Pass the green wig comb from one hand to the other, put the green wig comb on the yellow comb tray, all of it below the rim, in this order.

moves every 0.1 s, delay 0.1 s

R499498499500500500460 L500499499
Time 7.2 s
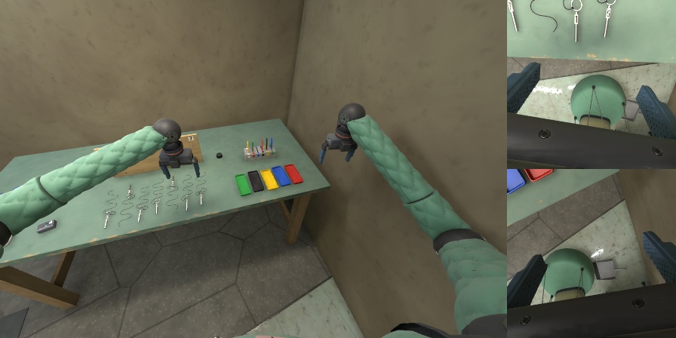C544 R588640407500600500600500510110e646633305 L427645387500600500600500509110e337604298

R496499501500500500460e497496508
R491500505501500500460e500489512
R483501512502499500460e500483518
R474502519503499500460e496480525 L499498498
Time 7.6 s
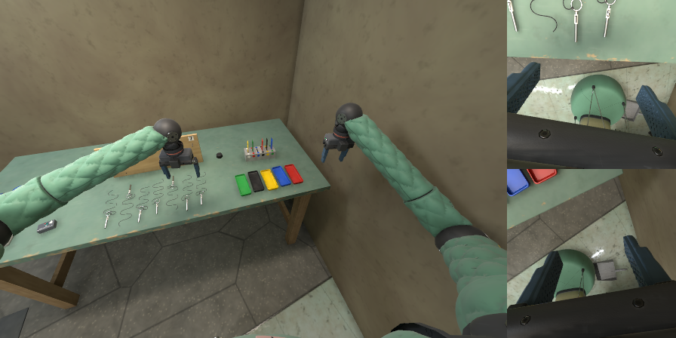C544 R585641409500600501600500510060e647630306 L427645387500600500600500509110e337604298

R467503525503499501473e492476532
R462503529503499501500e487476535 L499499499
R461505532504499501500e475488535
R460506531504499501500e465501532
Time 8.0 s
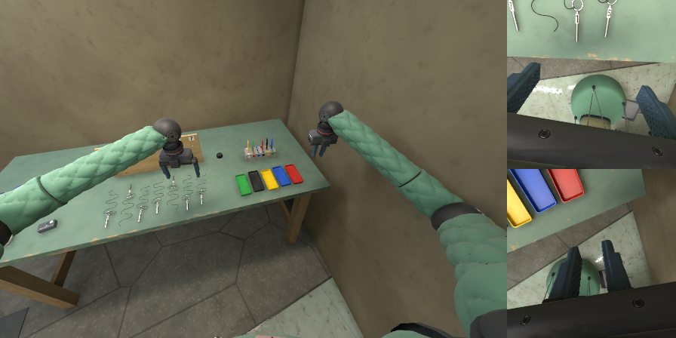C544 R570643421500600505599500512024e646621318 L427645387500600500600500509110e338604298

R458505530504498501500
R458503530505498501500
R457504530505499501500
R458504530505499501500
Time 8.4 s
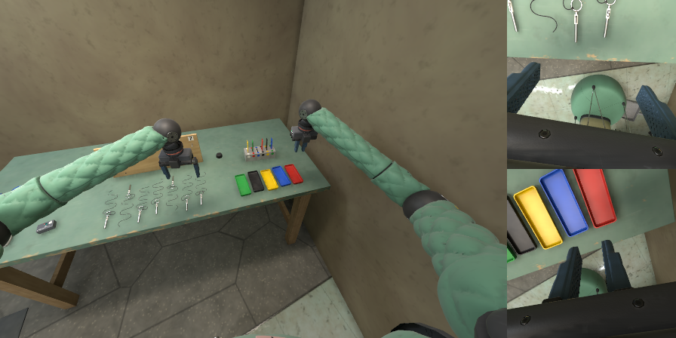C544 R552646434498599510599500514024e631621329 L427645386500600500600500509110e337604297

R458505531504498500500
R459505532504499500500
R460506531504499501500
R460506531505498501500
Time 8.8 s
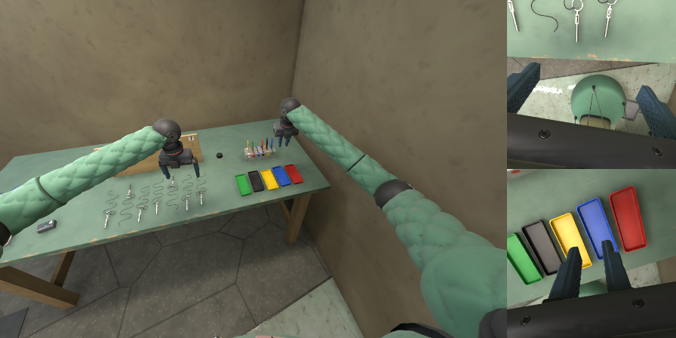C544 R535649448498599515599500515024e614622340 L427645386500600500600500509110e338604297

R460506531505498501500
R461507531504499501500
R461508532504499501500
R462511532505499501500
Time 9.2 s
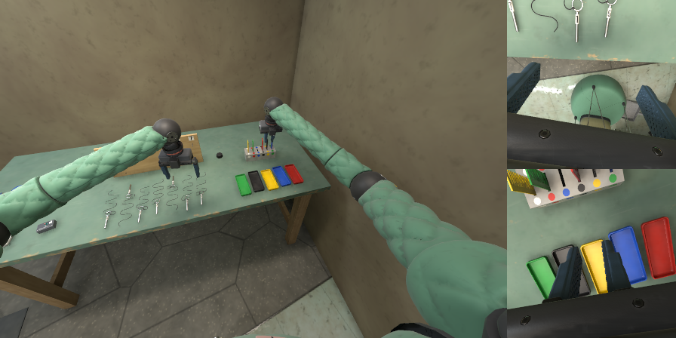C544 R517653462496598520598500518024e597620348 L427645386500600500600500509110e338604297

R466513529505499500500
R472515526504499500500
R482513520503499501500
R491512513503499501500
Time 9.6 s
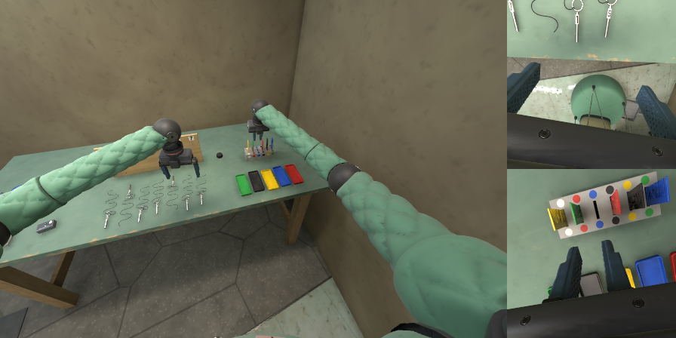C544 R504659474495597525598500519024e579616354 L427645386500600500600500509110e338604297

R497508506
R501503501
hold
hold
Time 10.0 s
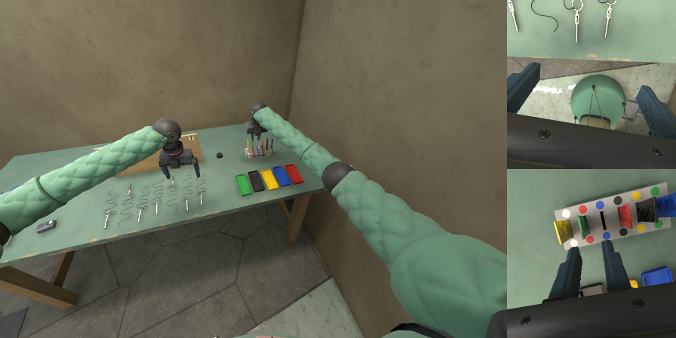C544 R502662477495596527598500520024e574616355 L427645386500600500600500509110e338604297

hold
hold
R501498499
R503497498
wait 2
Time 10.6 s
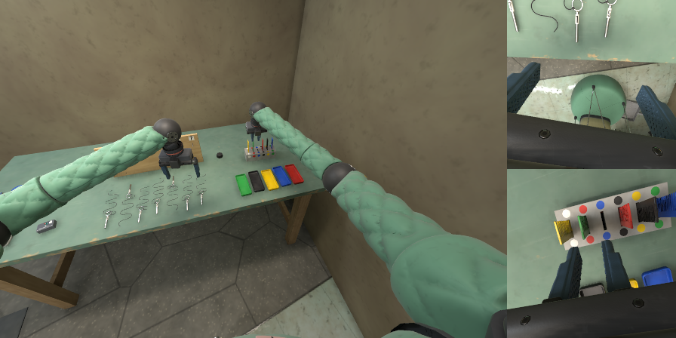C544 R502662477495596527598500520024e574616354 L427645386500600500600500509110e338604297

hold
R497502502
R493507506
R492515510
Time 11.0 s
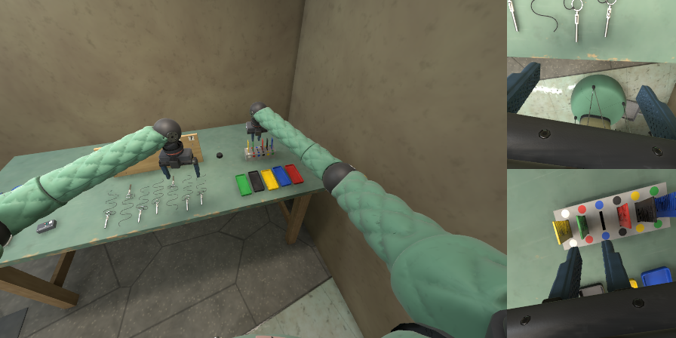C544 R502663478495596527598500520024e573616355 L427645386500600500600500509110e338604297

R493520512500499500500
R497518510
R499512507
R501506503
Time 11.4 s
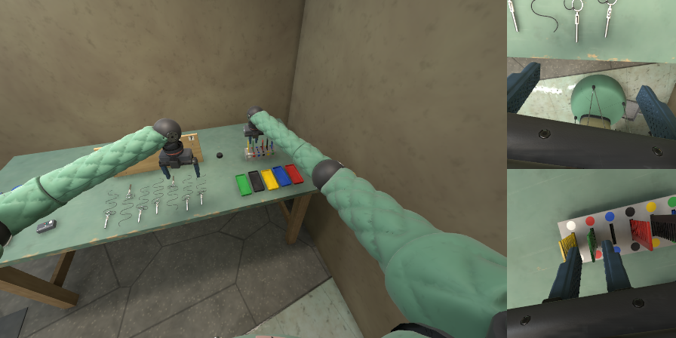C544 R499671483495596526598500521024e565614356 L427645386500600500600500509110e339604297

hold
hold
R501497499500500500476
R501498499
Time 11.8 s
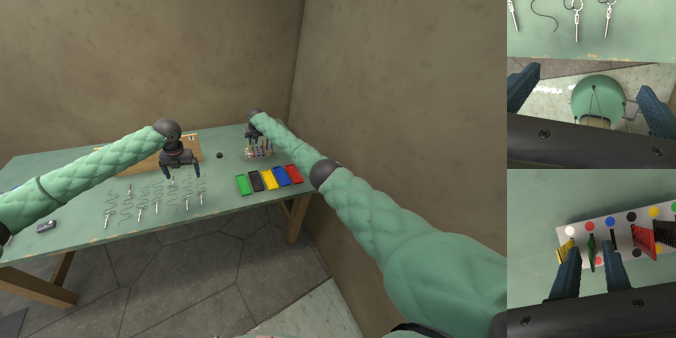C544 R498673484494596527598500521024e563614356 L427645386500600500600500509110e338604297

hold
hold
hold
hold
R501491498
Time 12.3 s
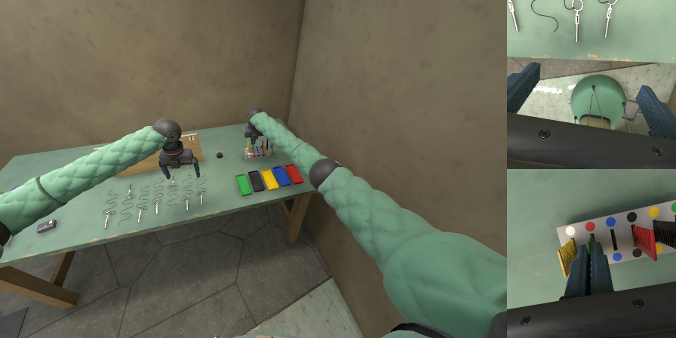C544 R498673484495596527598500521002e562614357 L427645386500600500600500509110e338604297

R501482498 L502498500500500500460
R501471499 L506497504500498499460
R502463498 L512496509499496497460
R501454498 L520494516498494495500
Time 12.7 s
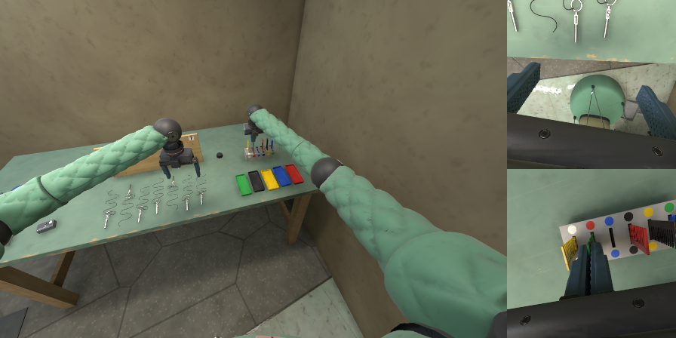C544 R498667484495596527598500521002e564612357 L428645387501600500599499511110e339604298

R502451498500500501500 L527493522498492493500
R504453495501500502500 L533492528497489492500
R505460491502501504500 L537491533497487491460
R506471488504504509500e516505496 L539490534497487491464
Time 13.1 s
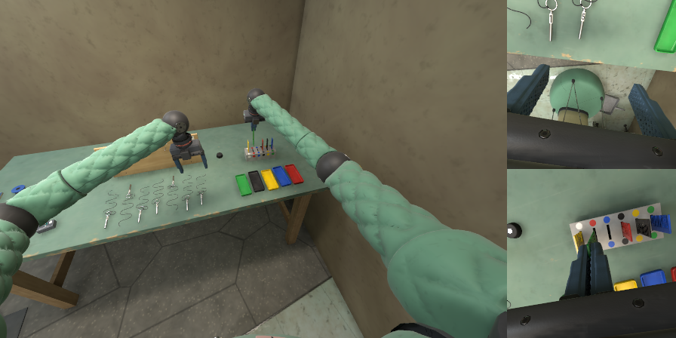C544 R499647483494596528598500521002e569608359 L439642397511599496597490523080e348608307

R507480485506505513500e524516489 L538490533497488490500
R508486483508506516500 L539490534497487490500
R508490482508506517500 L538490534497487490500
R509493481508506516500 L538490535497487490500e540504527
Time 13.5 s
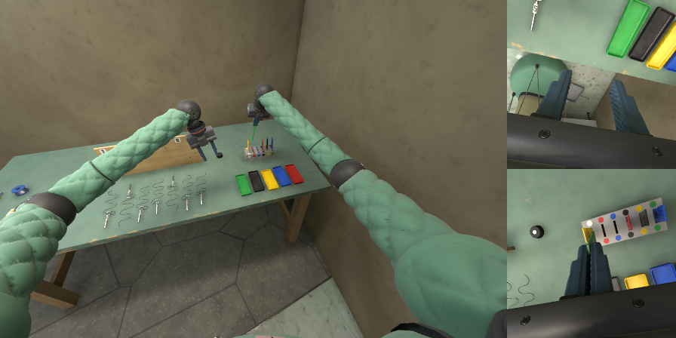C544 R501637477480591537598516514002e582616353 L455639412526596494588478542044e363611318

R509494481509506516500 L537491534497487490500
R509494482509506516500 L537490535498487490500
R509494482508506517500 L538490535498487490500
R509494482508506516500 L537490535497487490500
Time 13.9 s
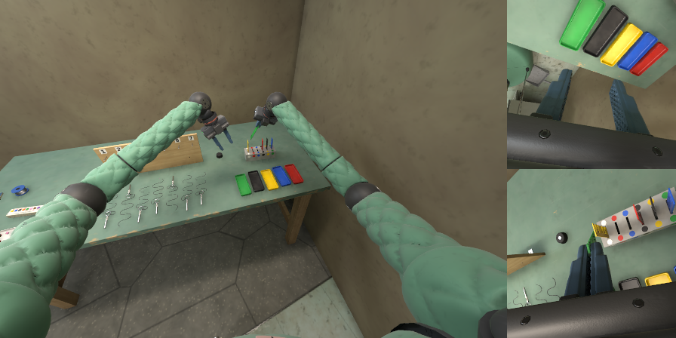C544 R505634469463578550592538509002e594630341 L471635428542591496574469560044e378613328

R509494481509506516500 L537490535497487490500
R509494482509507516500 L536491534497487491500
R509494481508507516500 L535491534498487491500e543493520
R508494482508506515500 L532492531498489491500
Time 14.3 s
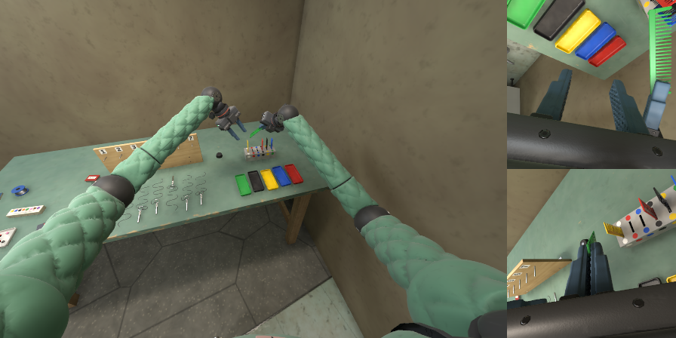C544 R509632462451560563581558506002e601644328 L487631444555583500555463575044e395613336

R507494484508505514500 L527493526498490492500
R505495486507504512500 L519496519499492494500
R504496490505503508500 L511497512500495497500
R501497494503502504500 L505498505501497498500
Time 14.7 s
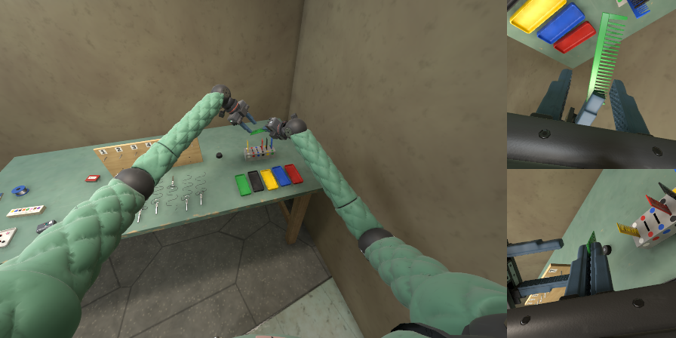C544 R512630455446542573567573508002e602655314 L499629457564577506539461583044e407611342

R499498497501501502500 L501498501501499499500
hold
hold
hold
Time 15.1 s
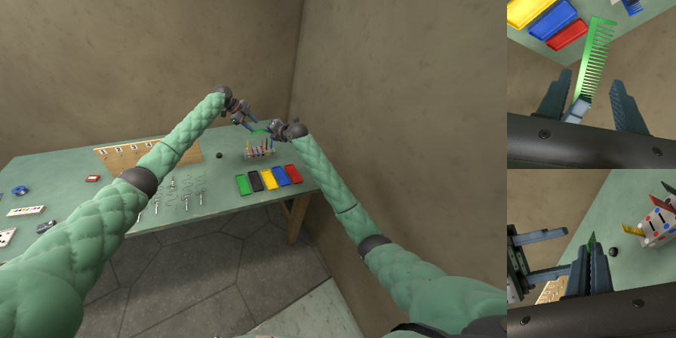C544 R513629454446538575564576508002e602658311 L501629459565576508537460584044e409611342

hold
R498498499 L499497497
R496498499 L497496497
R496498498
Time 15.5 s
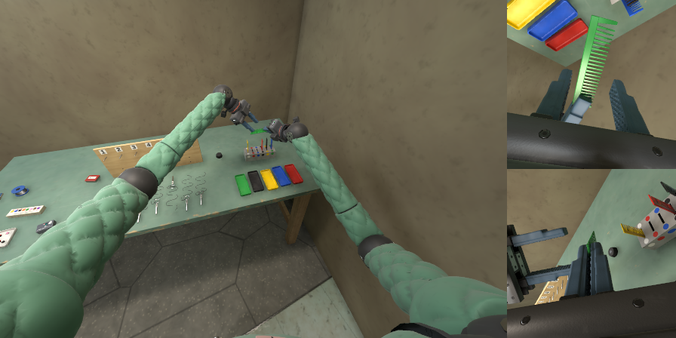C544 R513630454446538575564576508002e602658311 L501629458565576508537460584044e409611342

L498497498
L499498498
hold
hold
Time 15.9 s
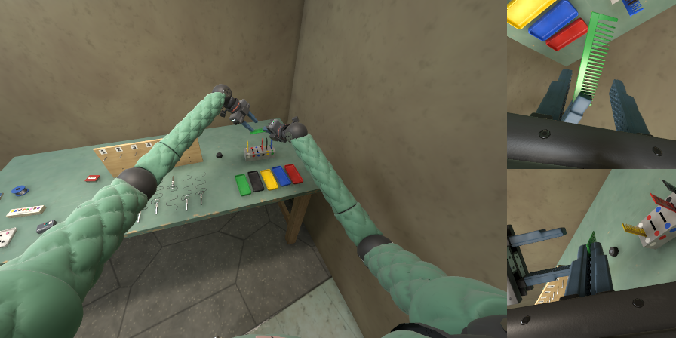C544 R513630454446538575564576508002e602658312 L501628458565576508537460584044e408611342

R499498499 L502502499
L504506500
L507510500
L510512500500500501500
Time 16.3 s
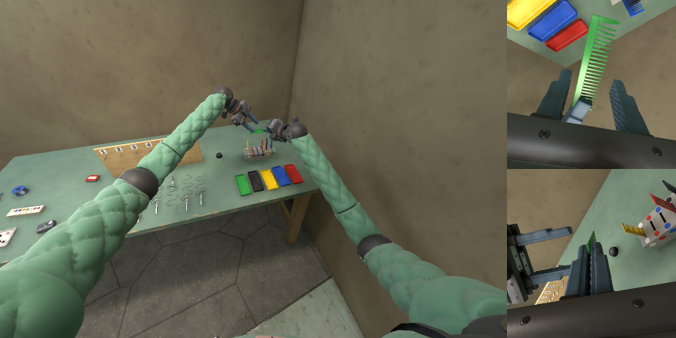C544 R513630454446538575564576508002e602658312 L502631459565576508537460584044e409612342

L509512500
L506508500
L503504499
hold
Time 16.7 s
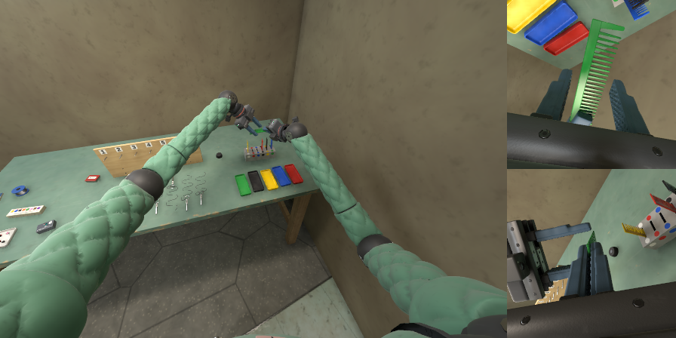C544 R512630454446538575564576508002e601658312 L506636459564576507537460584044e413613342

hold
L499497498501500500460
L499498498501500500460
L499498499500500500460
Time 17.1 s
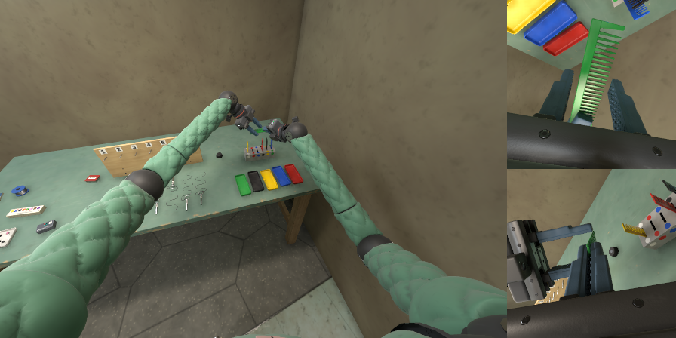C544 R512629454446538575564576508002e601658312 L506636459564576508537460584031e413613342

hold
hold
L499498498
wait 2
R499498499500500500522
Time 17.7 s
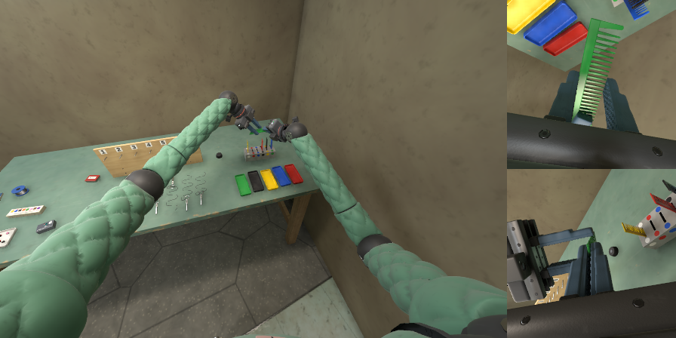C544 R512629454446538575564576508002e602658312 L506636459564576508537460584029e413613342

hold
hold
hold
R500497496
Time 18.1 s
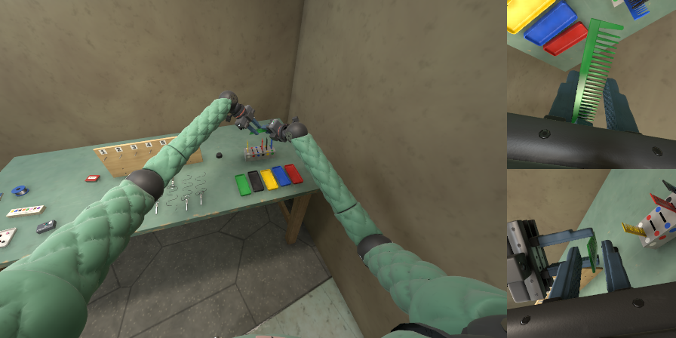C544 R512629454446538575564576508024e602657312 L506636459564576508537460584029e413613342

R503495491
R509492486
R514488479
R520484474500500500540e522497490 L500500497500501501500
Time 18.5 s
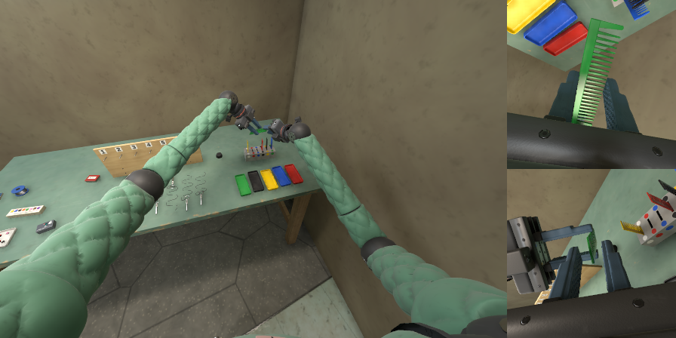C544 R516628450446538575564576508024e604658310 L506636459564576508537460584029e413613342

R528482474500500500540 L502505494501503503500
R532483476500500500540 L504512491502505505500
R531485481500500500540 L506520487502508508500
R525488486500499499540 L507526483503511511500
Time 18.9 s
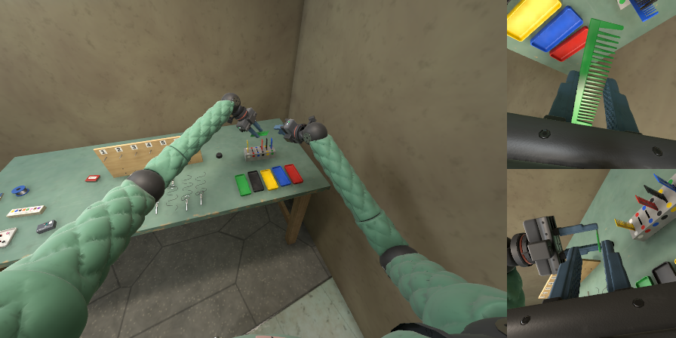C544 R528621440446538575564576508024e616657303 L507640457560580506544461581029e414614343

R518491491500499500540 L508530482503513512500e516495505
R510494494500500500540 L509531481503513513500e517494506
R504497497500500500540 L508530481503513513500
R500497498501500500540 L508531481503514513500
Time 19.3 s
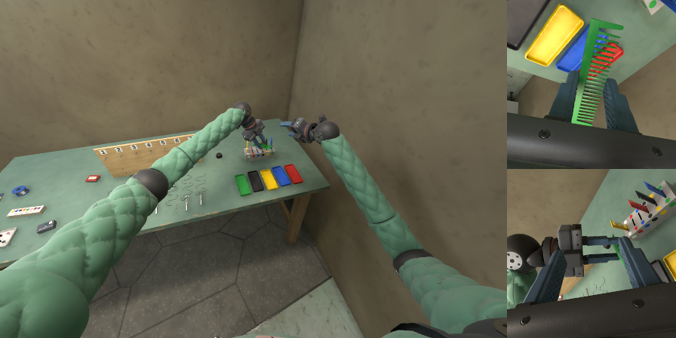C544 R535618436446538575565576508064e624655299 L512654449544590499565468569029e416613343

R499498498501500500540 L508532481504514513500
R499499498500500500523 L509530482504513513500
R499498499 L508531483503513513500
L508532483503513513500
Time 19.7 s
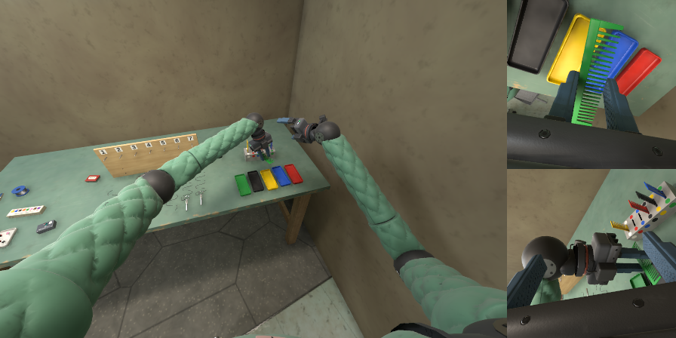C544 R535618436445538575564576508110e624655299 L516669442525597497583480552029e421615343

L507532484504513513500e526499504
L507532485504513513500e526499503
L506532487503511511500e527502501
L505529489502508507500
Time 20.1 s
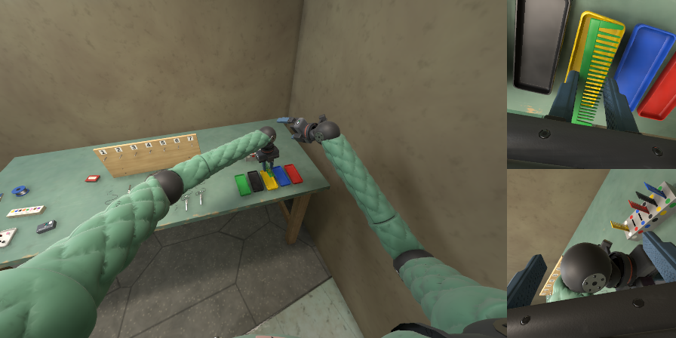C544 R535618436445538575564576508110e624654299 L519684435505600499594495533029e428615344

L502521493501503503500
L501514495500501501500
hold
hold
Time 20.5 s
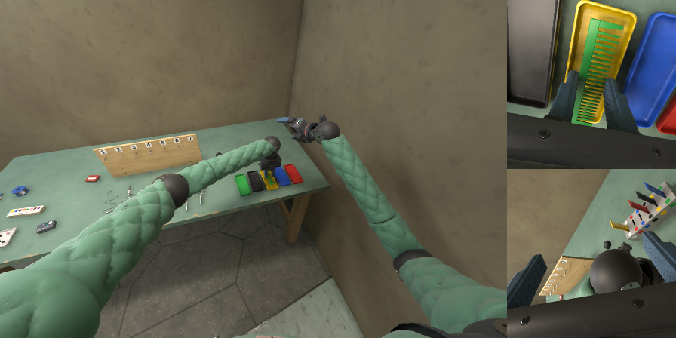C544 R535618436445538575564576508110e624655299 L521693433500600500596500528029e432618343

hold
L499498499
L499499501
L498499503
L497499505501500500500
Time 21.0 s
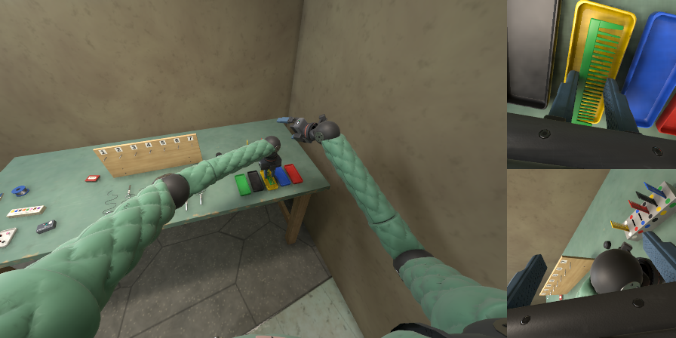C544 R535618436445538575564576508110e624655299 L521693433500600500596500528029e433618343

L496499506
L497499505
L498498502
hold
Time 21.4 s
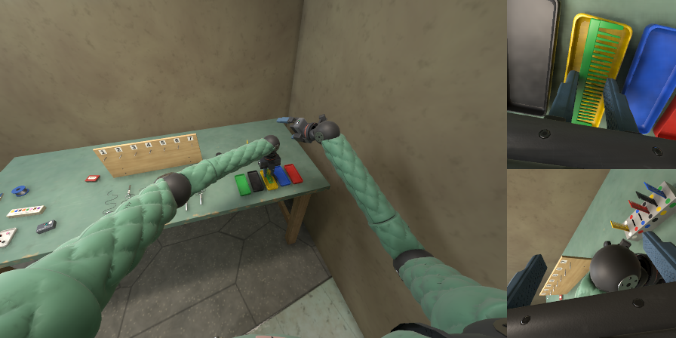C544 R535618436445538575564576508110e624655299 L520694436500600500596500528029e434617343

hold
hold
L498499498
L498501499
L499503499
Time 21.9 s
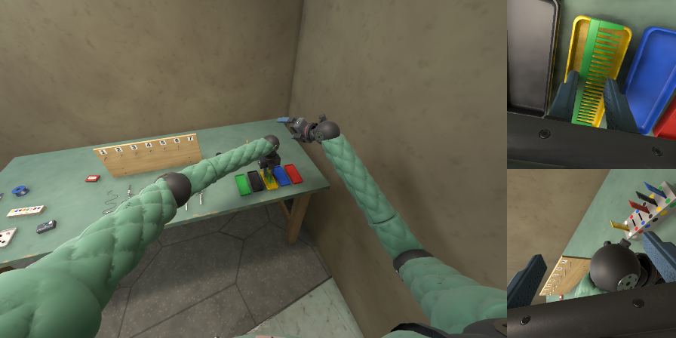C544 R535618436445538575564576508110e624655299 L519694436500600500596500528029e434617343

L499504498500501501500
L499504498
L499503499500500500500
L499503499
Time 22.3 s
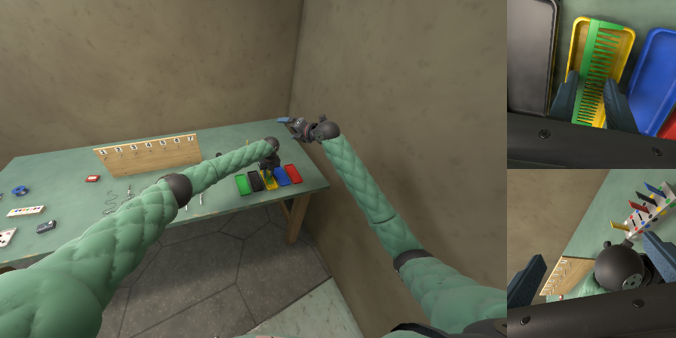C544 R535618436445538575564576508110e624655299 L519696436499600500596501527029e435618343

L499503499
L499503498
L499503498
L500503498
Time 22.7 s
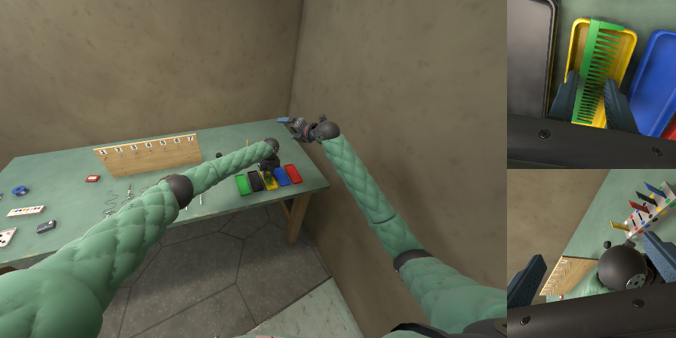C544 R535618437445538575564576508110e624655300 L519698437499600501596500527029e436619343

L500503498
L499498498
hold
hold
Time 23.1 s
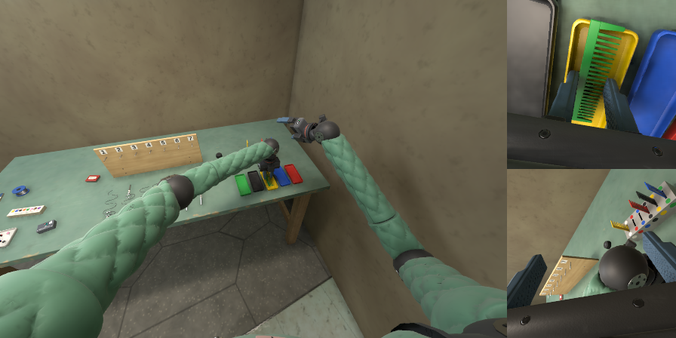C544 R535618437445538575564576508110e624655300 L519699437499600501596500527029e436619343

hold
hold
hold
L500498499500500500510
L500498499500500500503
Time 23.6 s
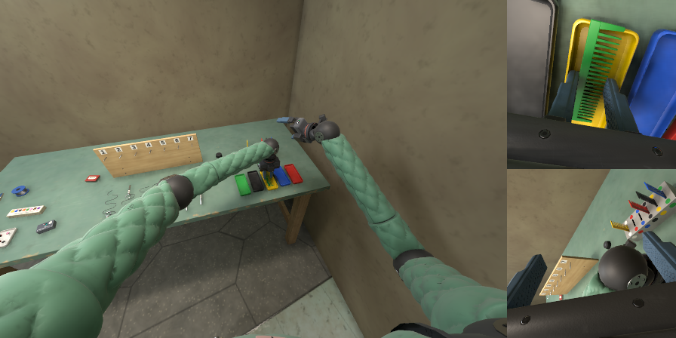C544 R535618436445538575564576508110e624655299 L519699436499600500596500527029e436619342

hold
hold
hold
hold
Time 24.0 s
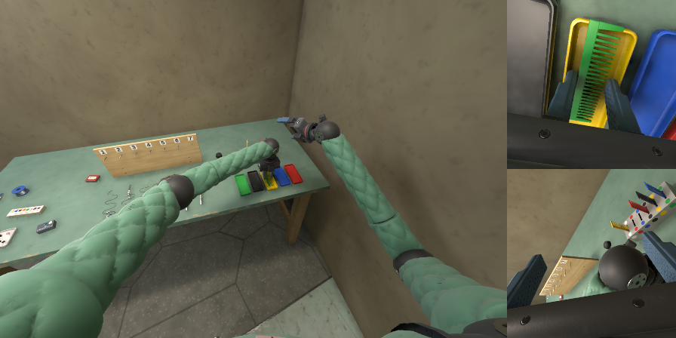C544 R535618436445538575564576508110e624655299 L519699436499600500596501527032e436619342

hold
L499493499
L499488499
L499485499
L499482498
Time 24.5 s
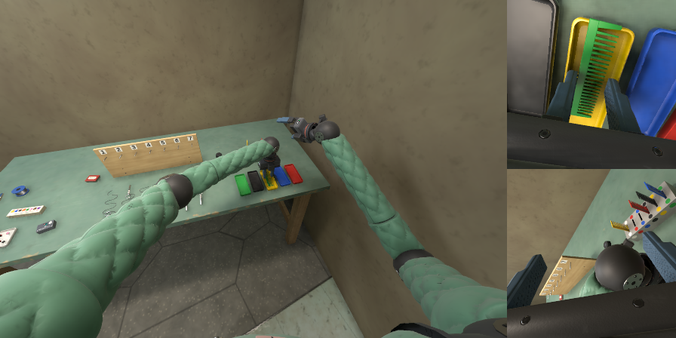C544 R535618436445538575564576508110e623655299 L519696436499600500596501527032e435618343

L499475499
L498469499500500500540
L499469498499500500540
L499470499499500500540e506486507
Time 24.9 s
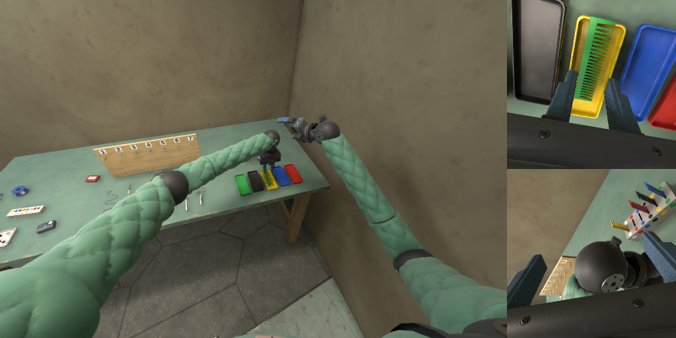C544 R535618436445538575564576508110e624655299 L519685436499600500596501527032e432616344

L500476499500500500540
L499482499500500500540
L499491498500500499538
hold
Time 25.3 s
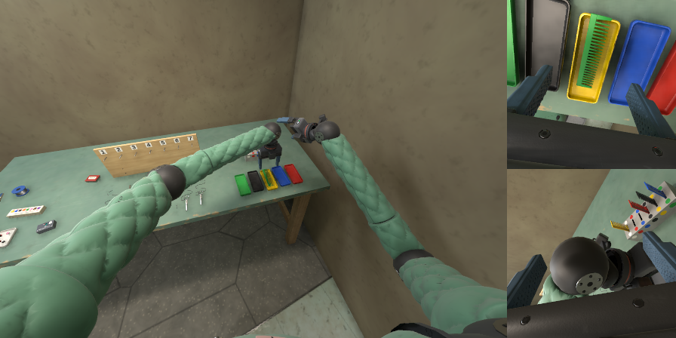C544 R535618436445538575564576508110e624655299 L519676436499600500596501527095e430611346

L499499499500500500500
hold
hold
hold
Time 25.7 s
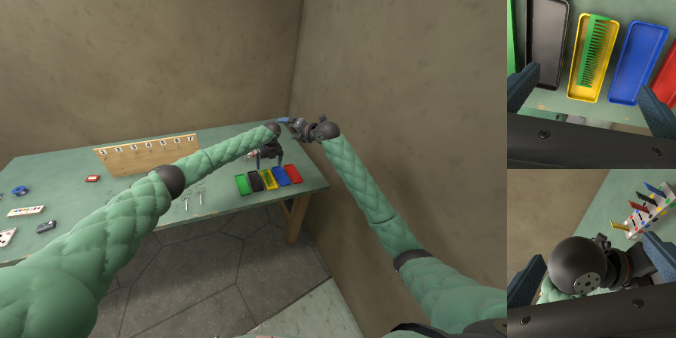C544 R535618436445538575564576508110e624655299 L519676436500600500596500527110e430611346

L498505498500500500460
L498513498500500500460
L499522499500500500460
L500528499
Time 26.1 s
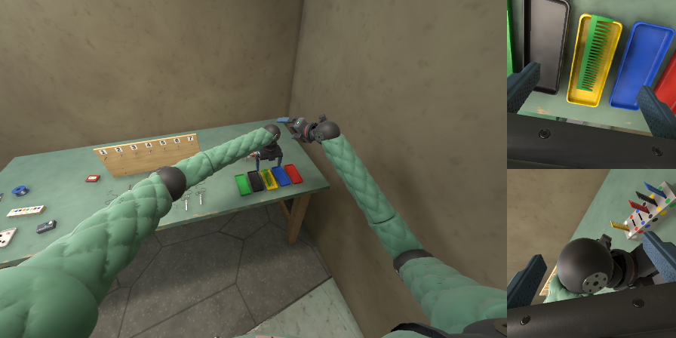C544 R535618436445538575564576508110e624655299 L519681436500600500596500527110e430613346

L500527498
L500522499
L498517498501500499460e514504499
L498511498501500499461
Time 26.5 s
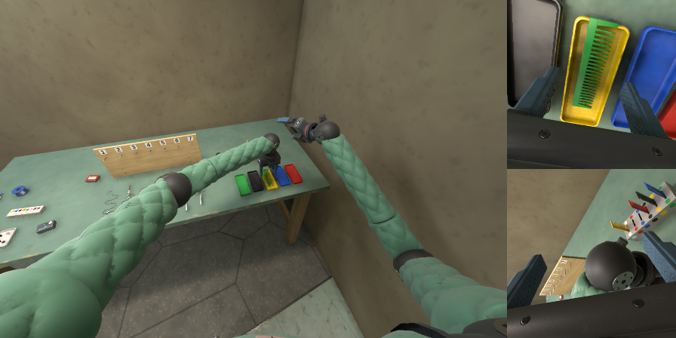C544 R535618436445538575564576508110e623655299 L519693436500600499596500527060e434617343

L498505499
hold
hold
hold
hold
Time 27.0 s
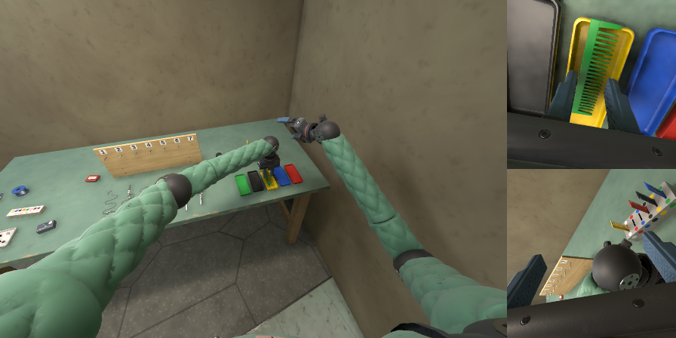C544 R535618436445538575564576508110e624655299 L519695436500600500596500527032e434618343

hold
L499500499
L500502499
L500503499
L499503499
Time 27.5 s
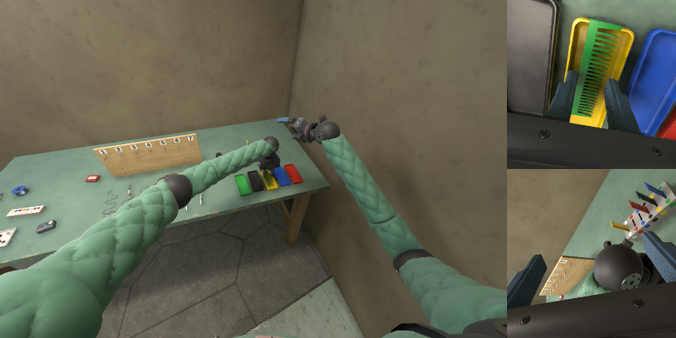C544 R535618436445538575564576508110e624655299 L519696436500600500596500527032e435618343

L499503498
L499498498
hold
hold
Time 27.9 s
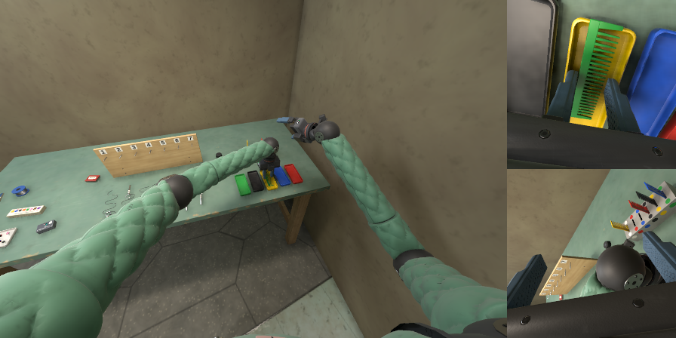C544 R535618437445538575564576508110e623655299 L519697437500600500596500527032e435619343

hold
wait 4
L499498499500500501500
hold
L499500498
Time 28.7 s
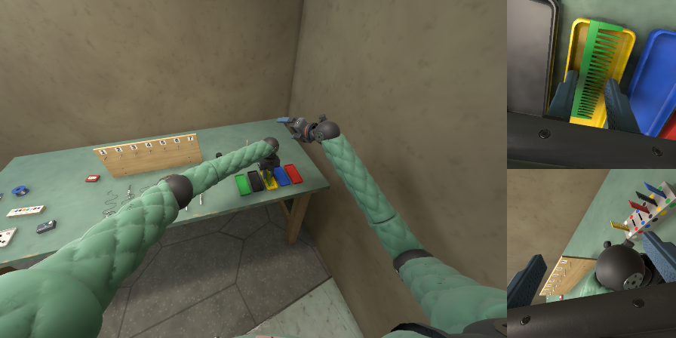C544 R535618436445538575564576508110e624655299 L519697436500600500596500527032e436619343

L499502498
L499502499
L499501499
hold
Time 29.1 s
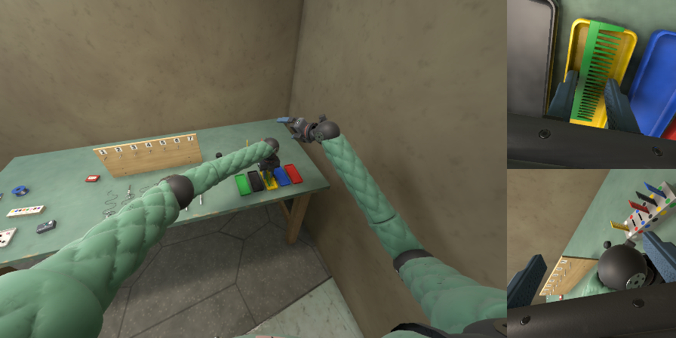C544 R535618436445538575564576508110e624655299 L519698436499600500596501527032e436619342

hold
L500498498500500500497
hold
hold
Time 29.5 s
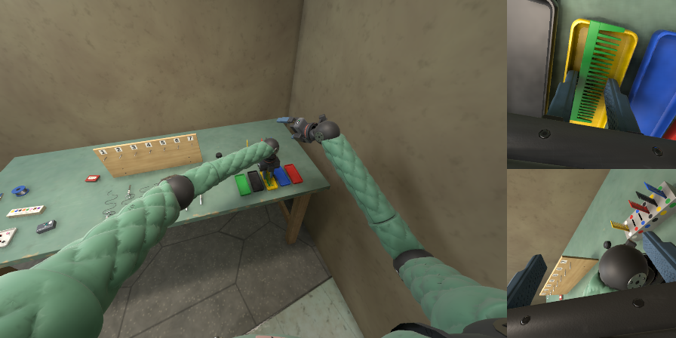C544 R535618436445538575564576508110e624655299 L519699436499600500596501527032e436619342

L499498499500500500497
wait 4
L499497498
L499497496500500499500
L500497494
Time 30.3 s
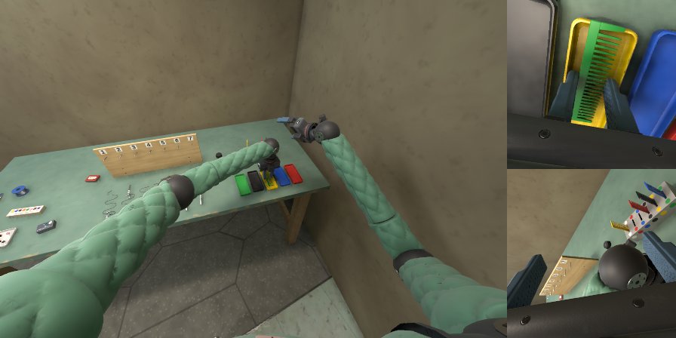C544 R535618436445538575564576508110e623655299 L519698436499600500596501527030e436619342

L501497494
L501498494
L501498493
L500499494
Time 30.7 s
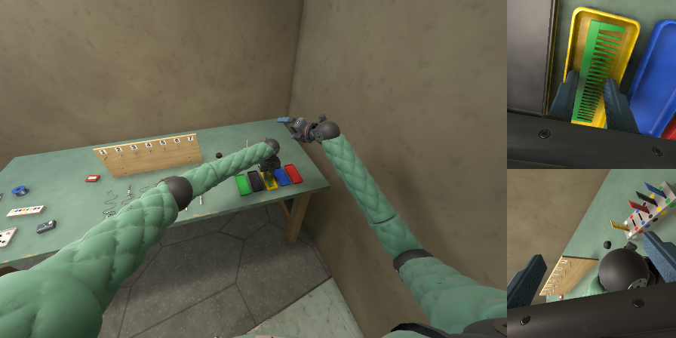C544 R535618436445538575564576508110e624655299 L520698434500600500596500527030e435620342

L500500495
L500501496
L499501498500500499500
L499501499
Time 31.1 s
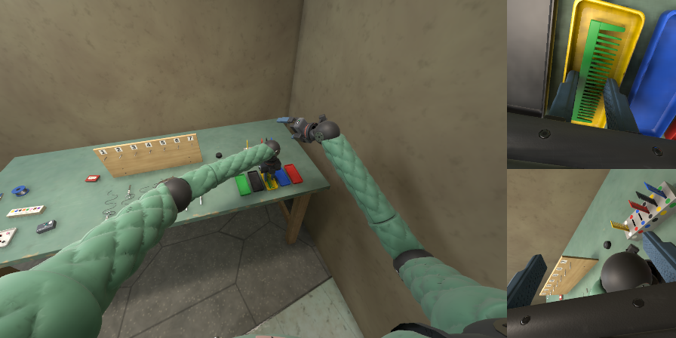C544 R535618436445538575564576508110e624655299 L520699433500600500596500527030e434621341

hold
L499499499501500500500
hold
hold
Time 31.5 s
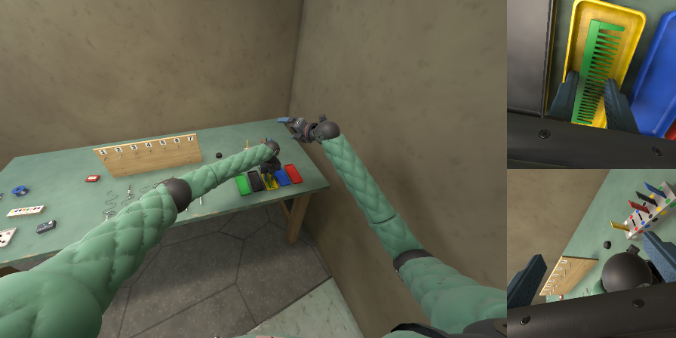C544 R535618437445538575564576508110e624655299 L520700433501600500596499527030e434621341

L499499498500500500503
hold
hold
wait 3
L500494499
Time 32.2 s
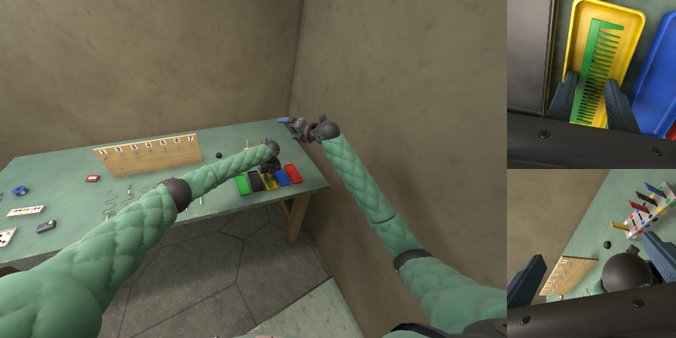C544 R535618437445538575564576508110e624655300 L520700433500600500596500527032e434622341

L500489499
L499484499
L499481498
L499475498
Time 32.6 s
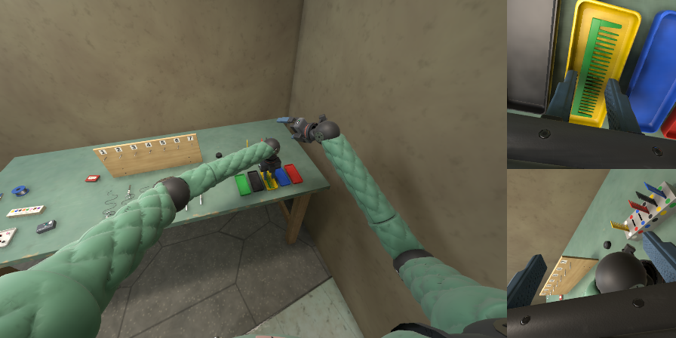C544 R535618436445538575564576508110e623655299 L520695433500600500596500527033e432621341

L500470498500500500540e503487507
L500467499500500500540e503485508
L499469500500500500540e504487507
L499476499500500500540
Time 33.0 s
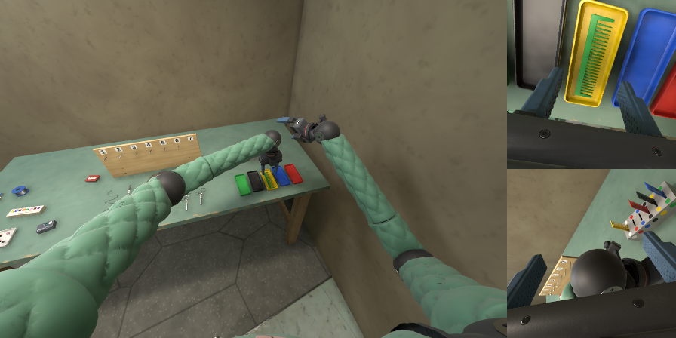C544 R535618436445538575564576508110e624655299 L520683432500600500596500527072e429616344

L499483499500500500537
L499491499
L499495499
hold
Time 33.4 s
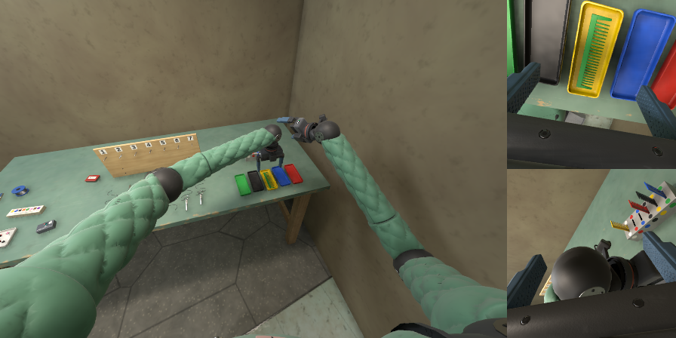C544 R535618436445538575564576508110e624655299 L520677433500600500596500527110e427613345

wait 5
L500499499
hold
hold
hold
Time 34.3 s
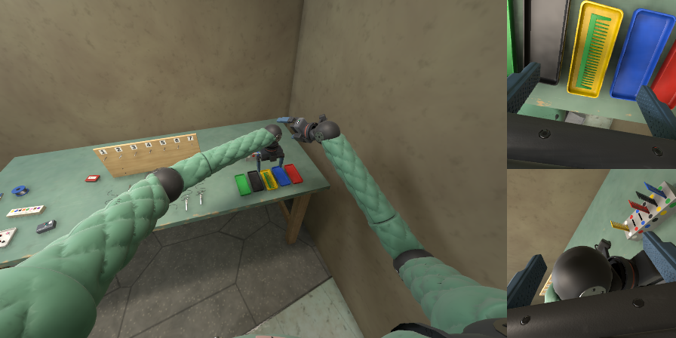C544 R535618436445538575564576508110e624655299 L520677433500600500596500527110e428613345

hold
hold
hold
hold
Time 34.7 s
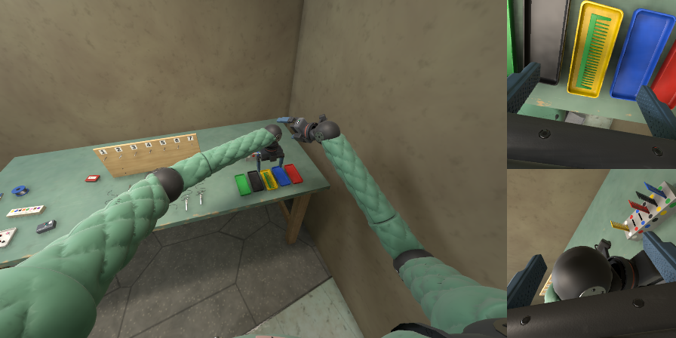C544 R535618436445538575564576508110e624655299 L520677433500600500596500527110e428613345

hold
hold
hold
hold
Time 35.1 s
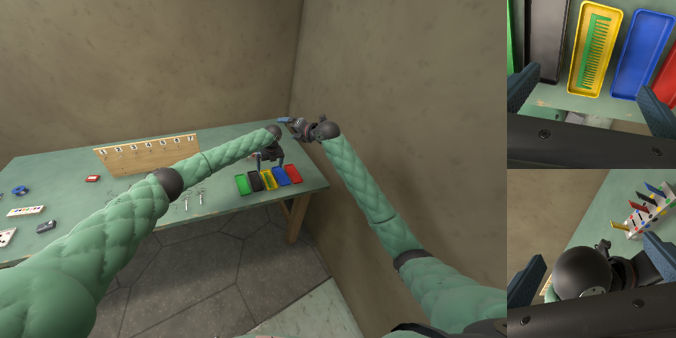C544 R535618436445538575564576508110e624655299 L520677433500600500596500527110e428613345

done
